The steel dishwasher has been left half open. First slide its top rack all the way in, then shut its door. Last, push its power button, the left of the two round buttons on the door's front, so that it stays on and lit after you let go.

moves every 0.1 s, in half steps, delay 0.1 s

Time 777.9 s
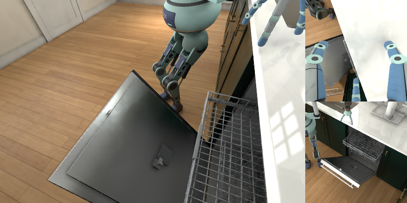C548 R582547362500600500541500409142t500418647i571541647m429541647e552440431

hold
R489496494497500500500
R476492486494498501500
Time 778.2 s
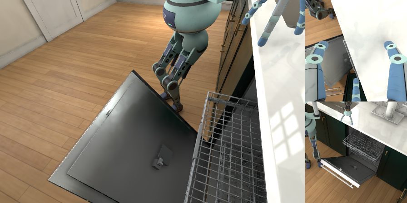C548 R581547361500600500541500409142t500418647i571541647m429541647e552440431

R453486475489496501500
R430482462483496502500
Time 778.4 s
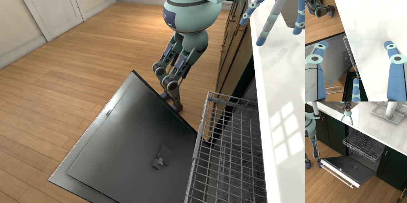C548 R578546359500600497542497409142t500418647i571541647m429541647e551440431

R413480458479494504500
R404482459479490507500
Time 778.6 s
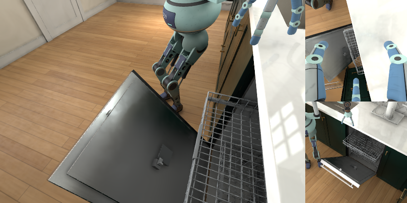C548 R569544354499599490543491410142t500418647i571541647m429541647e547438432

R402486463480488509500
R399492466480486509500
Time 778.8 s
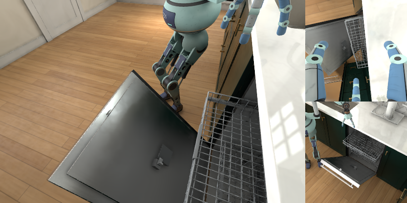C548 R558542350498598482547485413142t500418647i571541647m429541647e542436434

R397496469480484512500
R394502472480480515500
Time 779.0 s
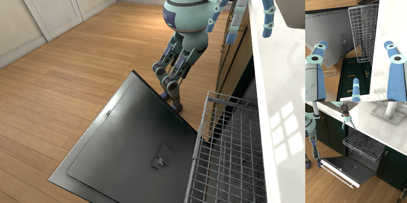C548 R547541346495597474553481417142t500418647i571541647m429541647e537435435

R395510478481476518500
R397520484482474519500
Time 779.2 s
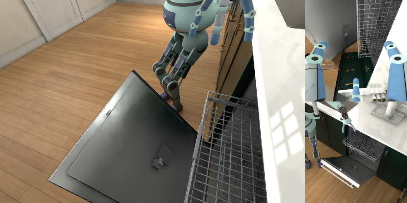C548 R535542342492594467561478424142t500418647i571541647m429541647e533435436

R400530487484470520500
R401540490485464522500
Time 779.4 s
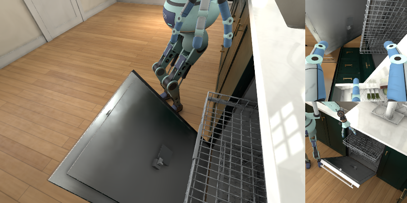C548 R524544341490591460570478432142t500418647i571541647m429541647e528435436

R407556495487458523500
R417570498488452524500
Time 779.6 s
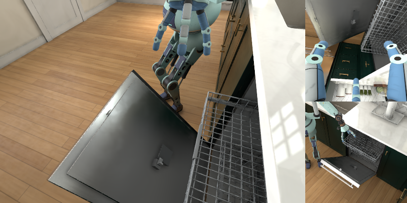C548 R513549339489588453581481445142t500418647i571541647m429541647e523436435

R433586500490448522500
R450594501491446521500
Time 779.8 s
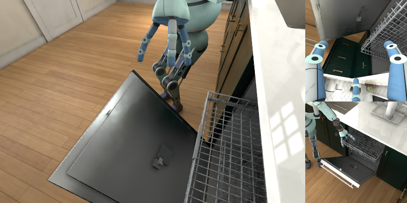C548 R505557339491585448591486462142t500418647i571541647m429541647e518440433

R467604499492446517500
R483606499493450512500
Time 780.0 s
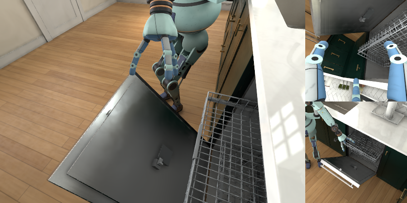C548 R501568340496583444598492482142t500418647i571541647m429541647e513446430

R494608498493454509500
R504606495492458507500
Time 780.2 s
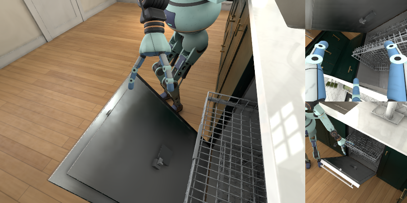C548 R500580339504581442600496501142t500418647i571541647m429541647e508455425

R511608493493462505500
R515608491493464505500
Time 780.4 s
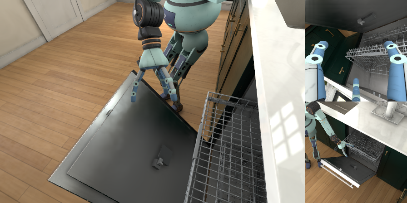C548 R501592339512580441599498517142t500418647i571541647m429541647e504464421

R518608487492468504500
R520606485492472504500
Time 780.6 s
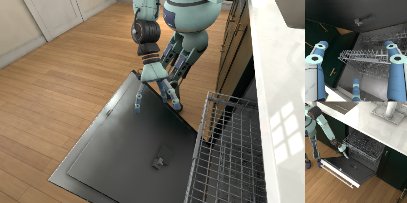C548 R503604338519578441595501531142t500418647i571541647m429541647e502475418

R522600482491476505500
R523598480491480505500
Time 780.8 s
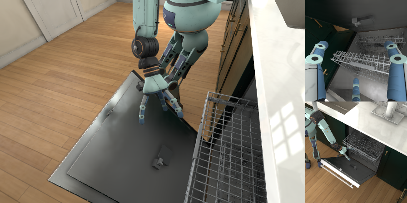C548 R505615337524577441592503540142t500418647i571541647m429541647e500487415

R519578479493486505500
R512554484495492503500
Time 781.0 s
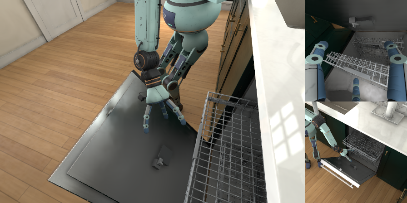C548 R508625335527575440588506547142t500418647i571541647m429541647e501499413

R507530491496496502500
R504512495
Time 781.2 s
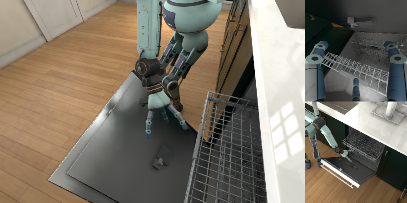C548 R509630333528575440587507549142t500418647i571541647m429541647e502506413

hold
hold
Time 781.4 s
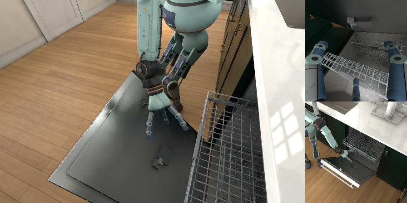C548 R510631333528574439587508549142t500418647i571541647m429541647e502508413

R501498498
R514498496
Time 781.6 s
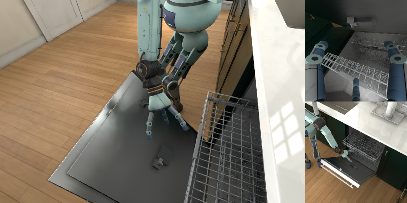C548 R510631333528574439587508549142t500418647i571541647m429541647e502508413

R530500491501500498500
R541500487503498500500
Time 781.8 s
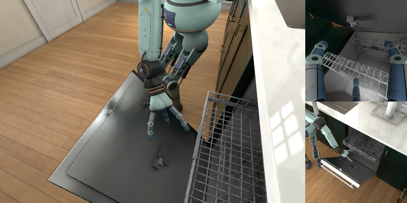C548 R512631332528574439587508549142t500418647i571541647m429541647e503508412

R547500483
R545500482500498500500
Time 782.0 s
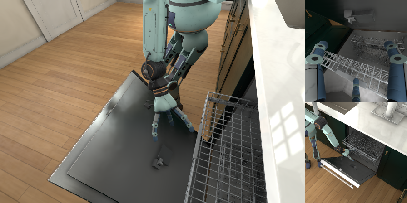C548 R516631331528575440586507550142t500418647i571541647m429541647e506508411

R545500482
R556502478
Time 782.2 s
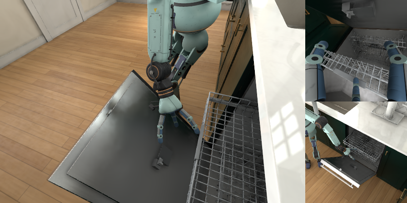C548 R521631329529575440586507550142t500418647i571541647m431540647e509508410

R571502472500498500500m498502499
R576500469
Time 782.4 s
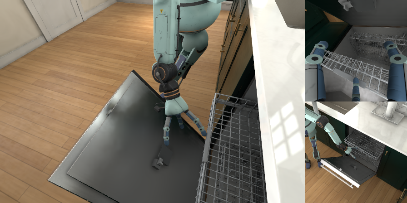C548 R528631326529575440586507551142t500418647i571541647m430539647e513509409

R576500469498498499500m497503499
R576500469m497503498
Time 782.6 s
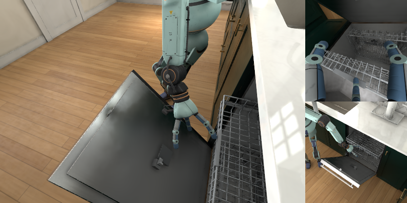C548 R536631323530575441586507551142t500418647i571541647m431540647e518510408

R577502467497500500500m497503498
R572502471496500499500m497503498
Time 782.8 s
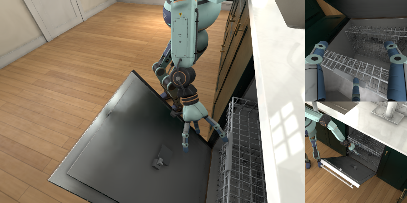C548 R545631319530574440585507552142t500418647i571541647m430540647e524512407

R564502474496500499500
R546500481m498502499
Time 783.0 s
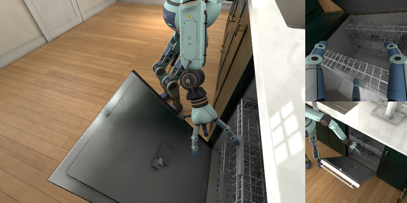C548 R552631317531573439585507552142t500418647i571541647m429541646e529515407

R533500488
R523500490498500499500m500501500
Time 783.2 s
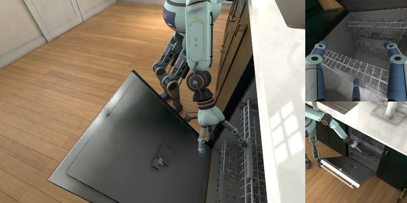C548 R557632315530573439585507551142t500418647i571541647m428542646e533516407

R520500491m499500500
R516500493497500500500m500499500
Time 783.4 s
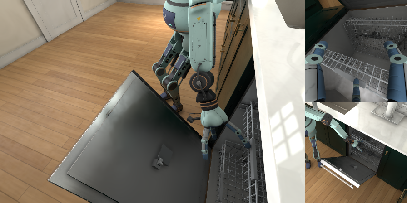C548 R559632314531573438585507551142t500418647i571541647m428542646e535517407

R515502494
hold
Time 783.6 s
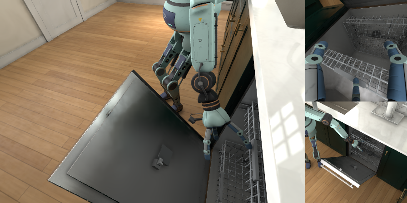C548 R561631313531572438585508551142t500418647i571541647m431539647e536518407

Rm496504498
Rm495506498
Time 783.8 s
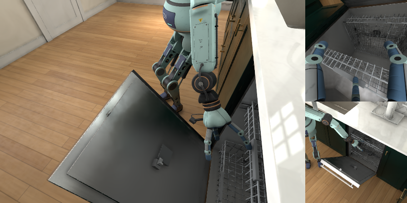C548 R561632313531571437586508551142t500418647i571541647m433537648e536519407

R504500498m494507497
R501500498m493508497
R488496506503500502500m492509496
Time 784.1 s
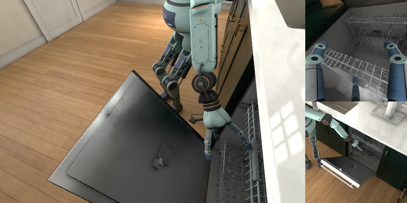C548 R561632313531571437586507551142t500418647i571541647m433537648e536519407

R469490516505500504500m491509495
R443482529506502505500m494506496
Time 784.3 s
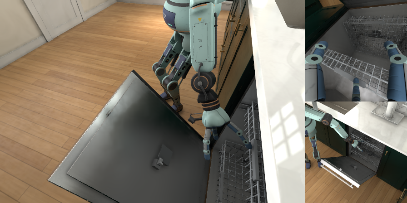C548 R559631314531572438585508551142t500418647i571541647m428543646e536518407

R421476542509502505500m501499500
R413474548511502506500m504496502
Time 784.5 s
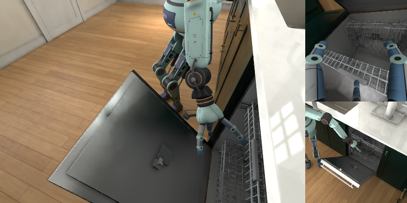C548 R552629317529574440586508551142t500418647i571541647m425546644e532513406

R412470550511502506500
R410468551508504506500
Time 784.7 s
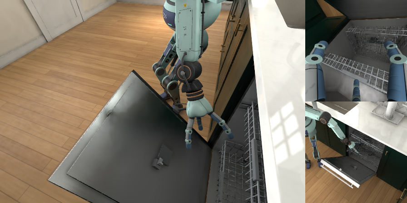C548 R543626323527577442586508550142t500418647i571541647m427543645e526506406

R411466554506504505500
R412462555506504505500
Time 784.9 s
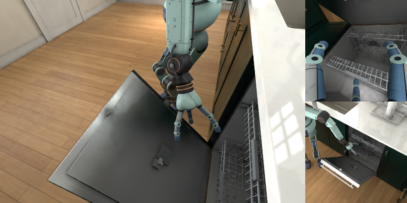C548 R533622328524579443587509549142t500418647i571541647m428542646e520499407

R413460554506502505500
R415458555505502507500
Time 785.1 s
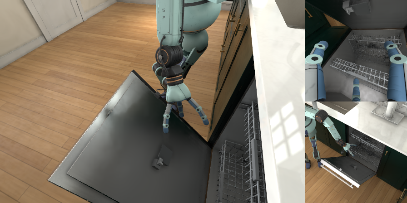C548 R523618334522580445587509548142t500418647i571541647m429542646e514492409

R418458555505504507500
R421458554503506505500
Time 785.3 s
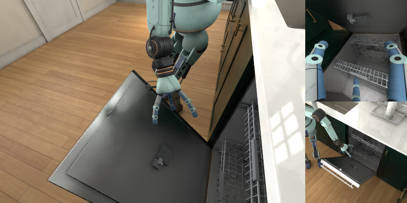C548 R514613340520582445587511547142t500418647i571541647m429542646e508485412

R418456555503506505500
R417456556502504507500
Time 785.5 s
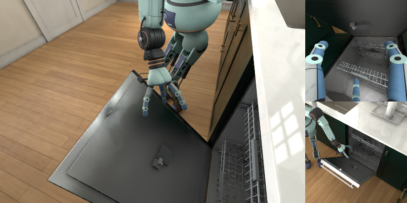C548 R504608346517582446588512545142t500418647i571541647m429542646e503479416

R421458554502504507500
R418460555501506506500
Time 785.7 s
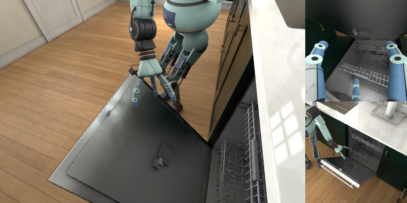C548 R495603352514583446589514544142t500418647i571541647m429542646e498473420

R418462555499506507500
R414466557499506507500
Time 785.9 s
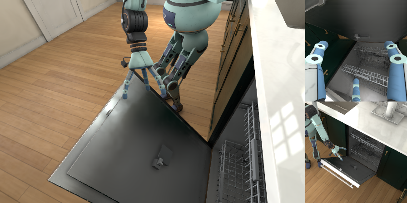C548 R486599358511583446589516542142t500418647i571541647m429542646e493468424

R415474555501506506500
R411482554501506506500
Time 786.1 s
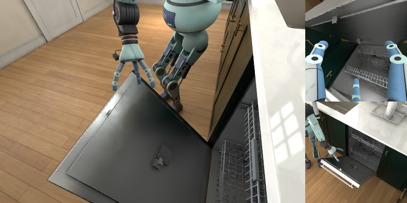C548 R477595364507583445590519540142t500418647i571541647m429542646e489464429

R408490554499506504500
R408500554499506504500
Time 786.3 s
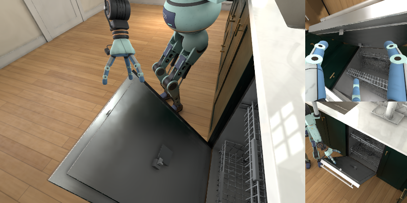C548 R467594369505583445590520538142t500418647i571541647m429542646e484462434

R405506552499506504500
R406514550498506503500
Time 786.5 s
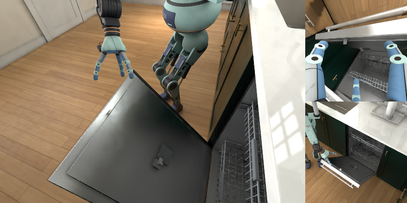C548 R456594375502583444591522536142t500418647i571541647m429542646e479462439

R404522549498506503500
R408528544
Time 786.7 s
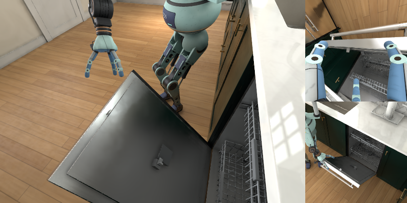C548 R446596381500582443591523534142t500418647i571541647m429542646e474465443

R411532544499502502500
R415540539498500503500
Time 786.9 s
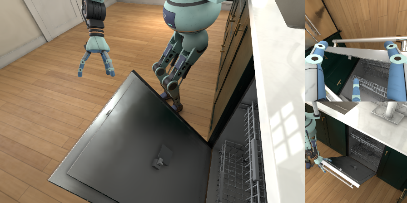C548 R436599386499582443591523533142t500418647i571541647m429542646e469469446

R424552534
R442564525500500503500
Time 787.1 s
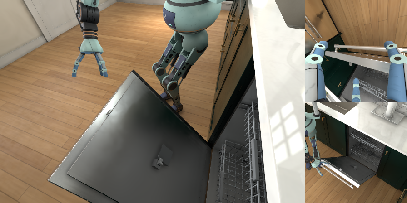C548 R427604390499581442591524533142t500418647i571541647m429542646e464475450

R462574516502498501500
R483580505503498500500
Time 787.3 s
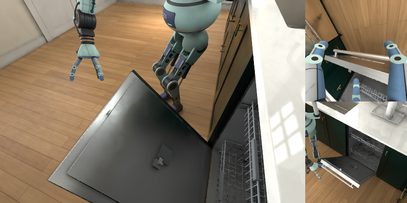C548 R421612392499582442591525534142t500418647i571541647m429542646e460483452

R498584499503498500500
R507582495503496500500
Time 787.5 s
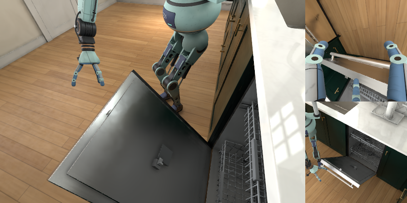C548 R420621393500582443591524535142t500418647i571541647m429542646e458492452

R508576493
R508558493502498501500
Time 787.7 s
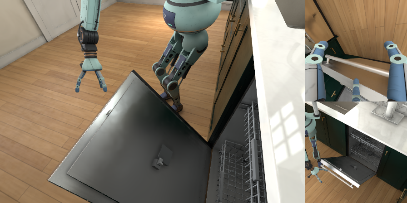C548 R421630392502583444590523537142t500418647i571541647m429542646e457501451

R509540495502498501500
R505520497
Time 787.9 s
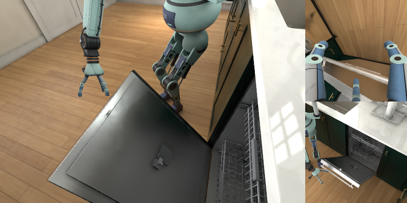C548 R422636392502583445590523538142t500418647i571541647m429542646e458507450

hold
R500502500
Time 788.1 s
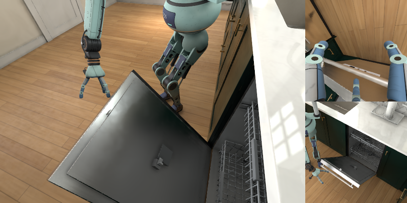C548 R422637391502583445590523538142t500418647i571541647m429542646e458510450

hold
R503500500
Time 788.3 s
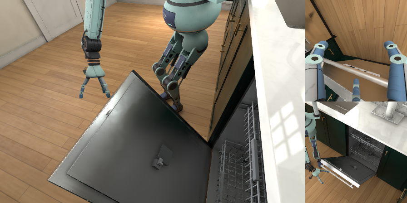C548 R422637391502583445590523538142t500418647i571541647m429542646e458510450

R515500494500498497500
R530502488499498494500
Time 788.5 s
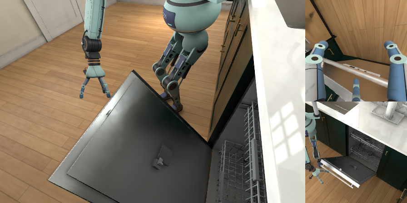C548 R423637391502583445590523538142t500418647i571541647m429542646e458510450

R539502483501498493500
R543498481501498493500
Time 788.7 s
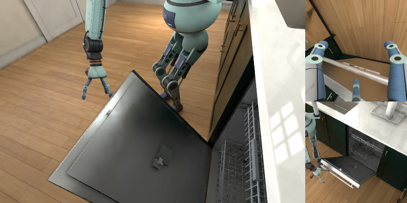C548 R427638390505583445590521539142t500418647i571541647m429542646e459509449

R549484480501498493500
R556468478501496493500
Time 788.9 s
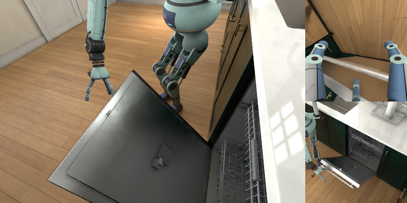C548 R432637388507583445590518539142t500418647i571541647m429542646e460509447

R565452473499496492500
R575440468499496492500m488507495
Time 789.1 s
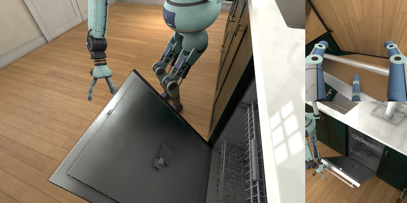C548 R437633386510583445590516540139t500418647i571541647m440534651e461504445

R579436466499496492500m485509494
R580438464499494492500m483510493
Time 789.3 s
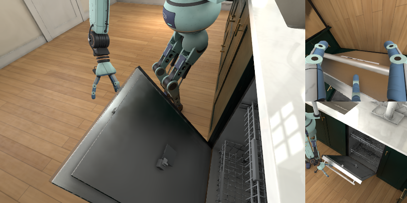C548 R445626383514582445590513541140t500418647i571541647m439534651e464497442

R581440463501494493500m482511492
R584442462499494494500m483511491
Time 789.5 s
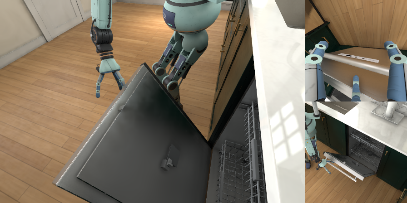C548 R453620379517581444590510543142t500418647i571541647m436536650e466491440

R584444462499492494500m483511490
R585446461498492493500m484511490
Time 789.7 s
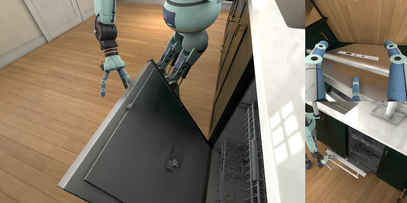C548 R461614375520581445589508544142t500418647i571541647m433537649e470484437

R585450461497492495500m483511490
R587452459495490496500m483511490
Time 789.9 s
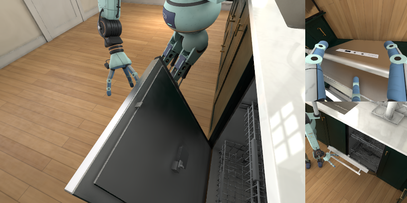C548 R470608372523580444588507547142t500418647i571541647m433538648e475479435

R589454459497490495500m482512489
R589458459497492495500m482513489
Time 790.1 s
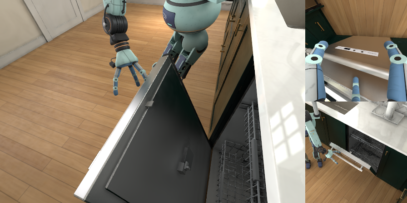C548 R479603367526579444587506549142t500418647i571541647m432538648e479474432

R591460460498492493500m482513489
R592464461499492492500
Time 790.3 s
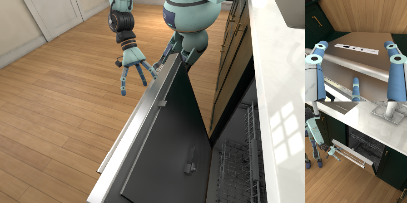C548 R488599363529578444586505551142t500418647i571541647m430539647e484470430

R594466460499494492500m483513489
R595468461499494492500
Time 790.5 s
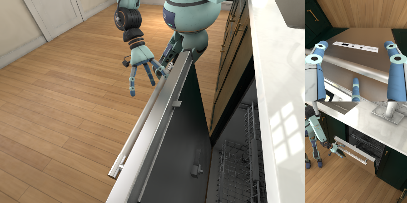C548 R497595359532577445585502553142t500418647i571541647m430539647e489468427

R595472461498492490500m483513489
R595474461498492490500
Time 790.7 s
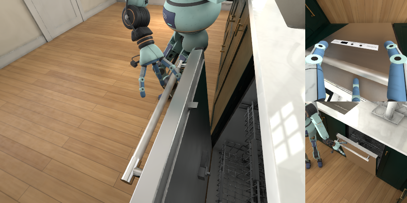C548 R507592355535576446584500554142t500418647i571541647m429540646e495465425

R595478461499494492500
R595480461499494492500
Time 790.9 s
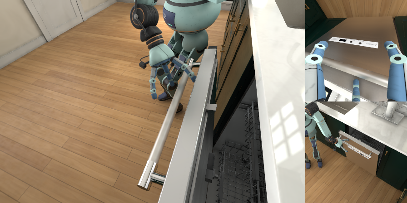C548 R517590351539575446583497556142t500418647i571541647m427542645e500464423

R594484460496492492500m487510491
R592486458496494492500m489509493
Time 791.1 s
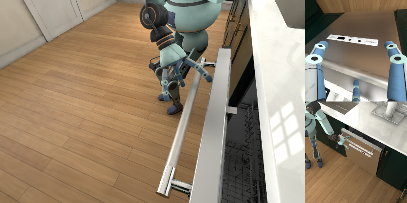C548 R527588347542574447581495558142t500418647i571541647m424544644e505464421

R582490465498496493500m491507494
R568492473498496496500m493505495
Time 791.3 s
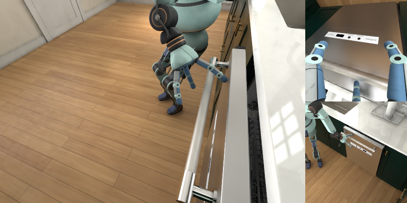C548 R537587343545572447580493559142t500418647i571541647m422547643e510465418

R547496479498496496500m497502498
R537498483m499501499
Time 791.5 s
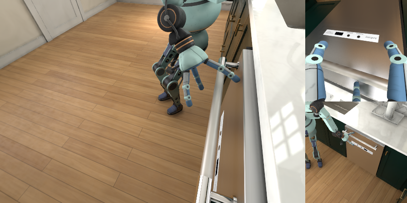C548 R543586341547571447579492560142t500418647i571541647m421547642e514465417

R532500485m500501499
R534502486500500500500m500500499
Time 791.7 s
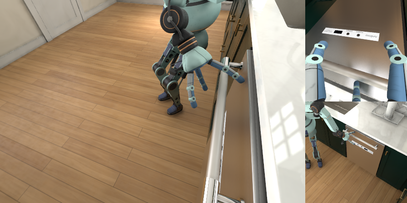C548 R545586340549569447579491561142t500418647i571541647m423546644e516466416

R532504485502500501500m499500499
R530506485m498501499
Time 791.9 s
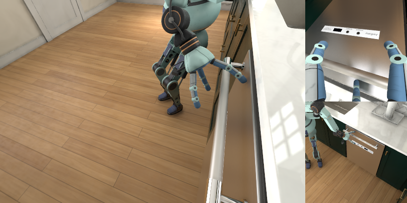C548 R548585339551568447578490562142t500418647i571541647m426543644e517467416

R530508485503500505500m497501500
R528508487m496503499
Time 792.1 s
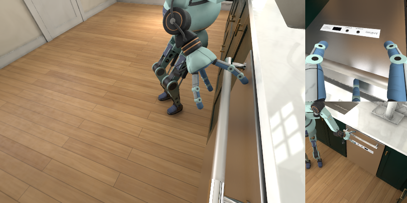C548 R549585338552567447578489562142t500418647i571541647m429540646e517467415

R526506487
R526506487
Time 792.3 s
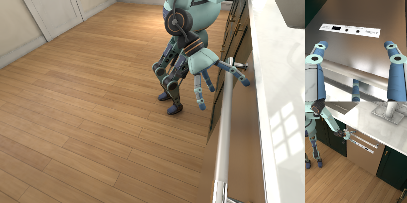C548 R551585338552567447577489562142t500418647i571541647m432538648e518468415

Rm492508496
Rm490509495
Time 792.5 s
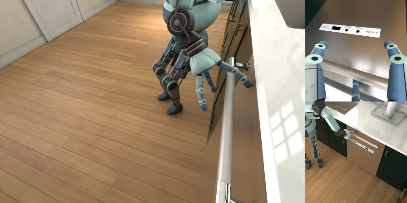C548 R552586337552567447578489562142t500418647i571541647m433536649e519468414

Rm489510494
Rm487512493
R509502495m486513492
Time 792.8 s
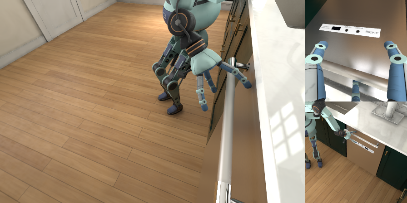C548 R552586337552567447578489562142t500418647i571541647m434536649e519468414

R496492502503502505500m485513492
R477480510503506505500m485514491
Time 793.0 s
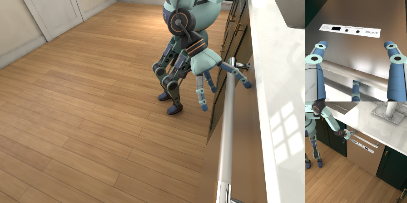C548 R552586337551568447578489562142t500418647i571541647m434537649e519468414

R446470523501510506500m486512491
R420470533502514504500m499501499
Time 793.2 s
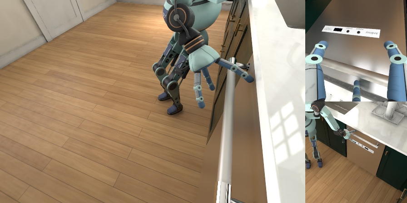C548 R549583339549569446580490560142t500418647i571541647m422548643e518465416

R411486534505514504500m507494504
R422514527506512502500m509492506
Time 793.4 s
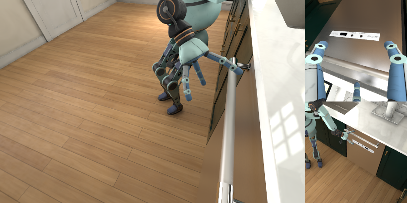C548 R539580342545569444583490555142t500418647i571541647m421549642e514461419

R444550512506510502500
R464580500506506502500m503497502
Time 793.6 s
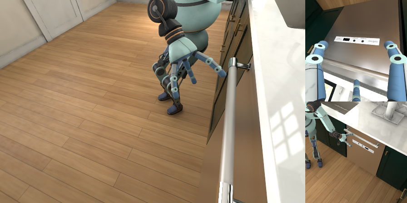C548 R531583345542571444585490551142t500418647i571541647m427543645e510460421

R484598488
R499604479503500502500
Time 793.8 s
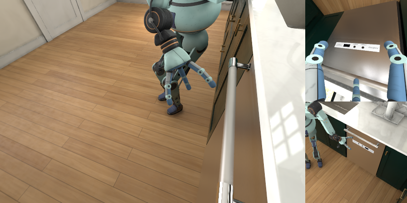C548 R528592344541572445586489550142t500418647i571541647m428542647e507466419

R512598472502500504500
R522592466499498504500
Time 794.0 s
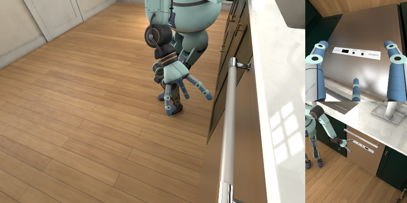C548 R528604342541573446586489550142t500418647i571541647m429542647e507477415

R529582464496496505500
R536574462493494505500
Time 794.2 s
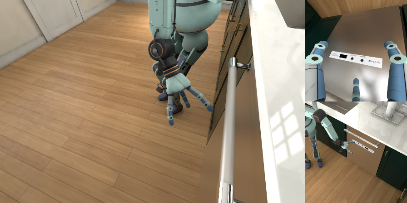C548 R531614338541574446585491551142t500418647i571541647m429541647e509487412

R540570460491494505500
R541562461491494505500
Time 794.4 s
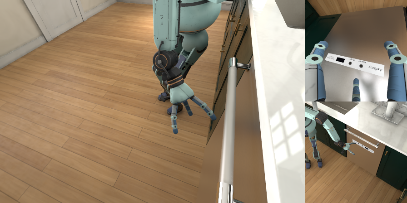C548 R535622334541573445584494554142t500418647i571541647m429541647e512496409

R533548468492496504500
R526534477493498502500
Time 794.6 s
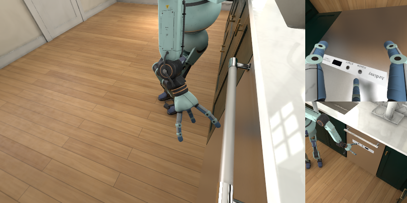C548 R539628330541572444583496556142t500418647i571541647m429541647e515505408

R512516489496498502500
R504504495
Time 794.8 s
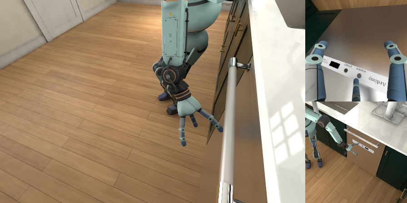C548 R542631328541571443583498556142t500418647i571541647m429541647e518511408

hold
hold
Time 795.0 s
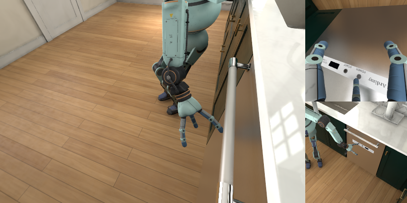C548 R542632328541571443582499557142t500418647i571541647m429541647e518512408

hold
R503502500
R504506498
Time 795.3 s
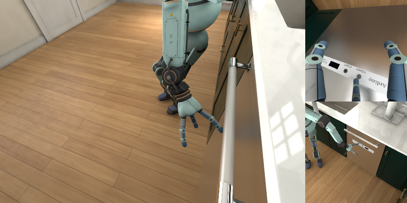C548 R542632328541571442582499557142t500418647i571541647m429541647e518512408

R505508497
R507508498
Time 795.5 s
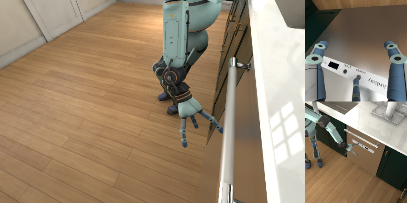C548 R542632328541571443582499557142t500418647i571541647m429541647e519512408

R506508499
R506508499
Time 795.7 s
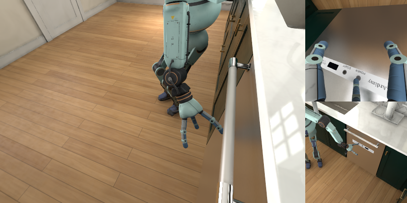C548 R543633327541571442582499557142t500418647i571541647m429541647e519513408

R507508498
R505506497
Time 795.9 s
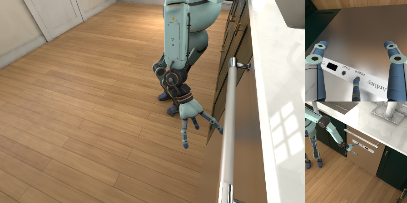C548 R544634327541571443582499557142t500418647i571541647m429541647e520514408

R505506497
R507506498
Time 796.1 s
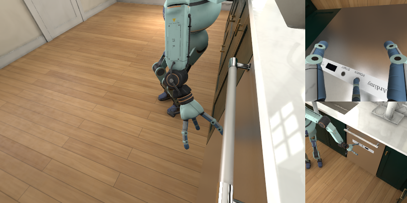C548 R544635327541571443582499557142t500418647i571541647m429541647e520515408

R507506498
R508502496
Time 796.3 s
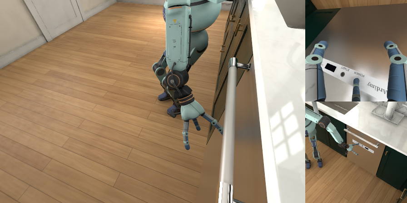C548 R545635327541571443582499557142t500418647i571541647m429541647e521516408

R511500496
R511500496
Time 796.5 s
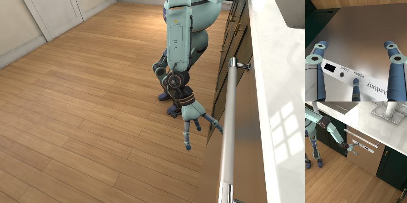C548 R546636326541571443582499557142t500418647i571541647m429541647e521517408

R511500496
R513500493
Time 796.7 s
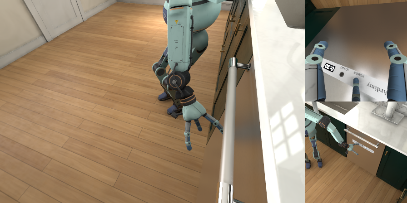C548 R547636326541571442582498557142t500418647i571541647m430540648e522517408

R516502493
R499502502m495504497
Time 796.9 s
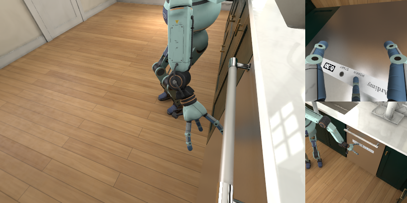C548 R547635326542570442582498557142t500418647i571541647m434537649e522517408

Rm492507496
Rm492507496
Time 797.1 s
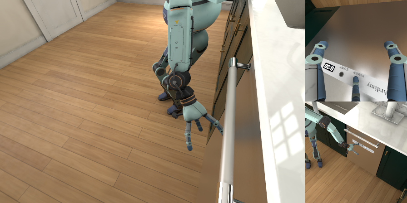C548 R547636326541570442582498557142t500418647i571541647m432538648e522517408

Rm493506497
Rm493506496
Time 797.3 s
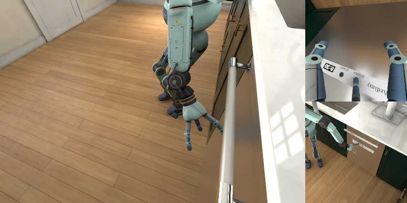C548 R547636326541571442582498557142t500418647i571541647m431540647e522517408

hold
R493498502
R480496509500500503500m493506496
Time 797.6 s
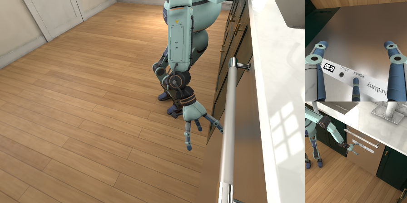C548 R547636326541571442582498557142t500418647i571541647m430540647e522517408

R461490520500502503500
R443484533502504504500m502499501
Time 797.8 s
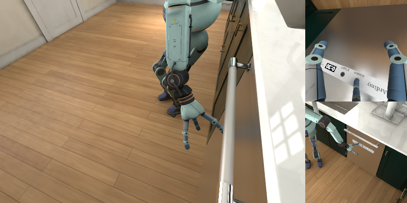C548 R544635327540571442582499557142t500418647i571541647m425545644e521516408

R437472544502504507500m504496503
R436462554502504507500m504496503
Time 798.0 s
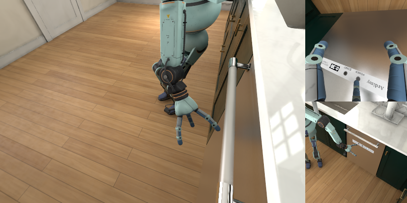C548 R537633331538572442583501555142t500418647i571541647m426544644e517512408

R437456557503502505500
R443458555503502505500
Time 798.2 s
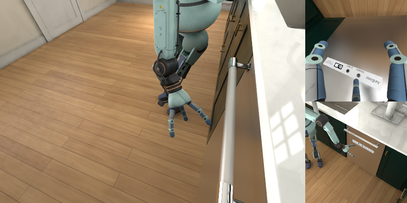C548 R530628337535573442584503554142t500418647i571541647m428542646e512504409

R453464547503502505500
R467474532502502504500
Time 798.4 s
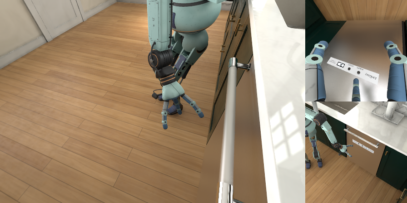C548 R523624343533575442585504553142t500418647i571541647m428541647e507497411

R483486517
R492494507
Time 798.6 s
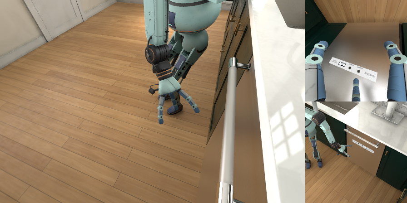C548 R520621346531575442585505552142t500418647i571541647m429541647e504492412

hold
R500500500
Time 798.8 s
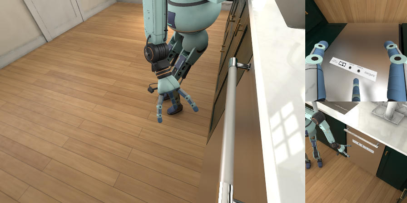C548 R520621346531575442585505552142t500418647i571541647m429541647e504491413

hold
hold
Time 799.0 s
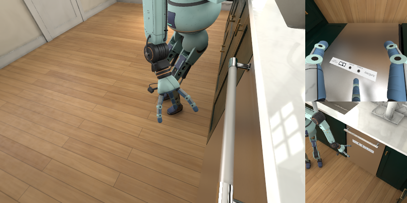C548 R520621347531575442585505552142t500418647i571541647m429541647e504491413

hold
hold
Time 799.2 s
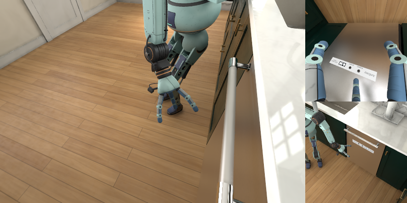C548 R520621347531575442585505552142t500418647i571541647m429541647e504491413

hold
hold
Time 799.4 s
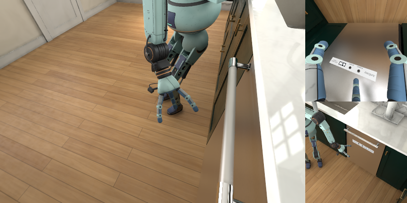C548 R520621347531575442585505552142t500418647i571541647m429541647e504491413

hold
hold
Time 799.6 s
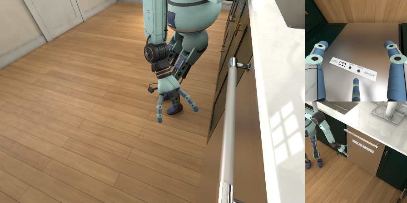C548 R520621347531575442585505552142t500418647i571541647m429541647e504491413

done
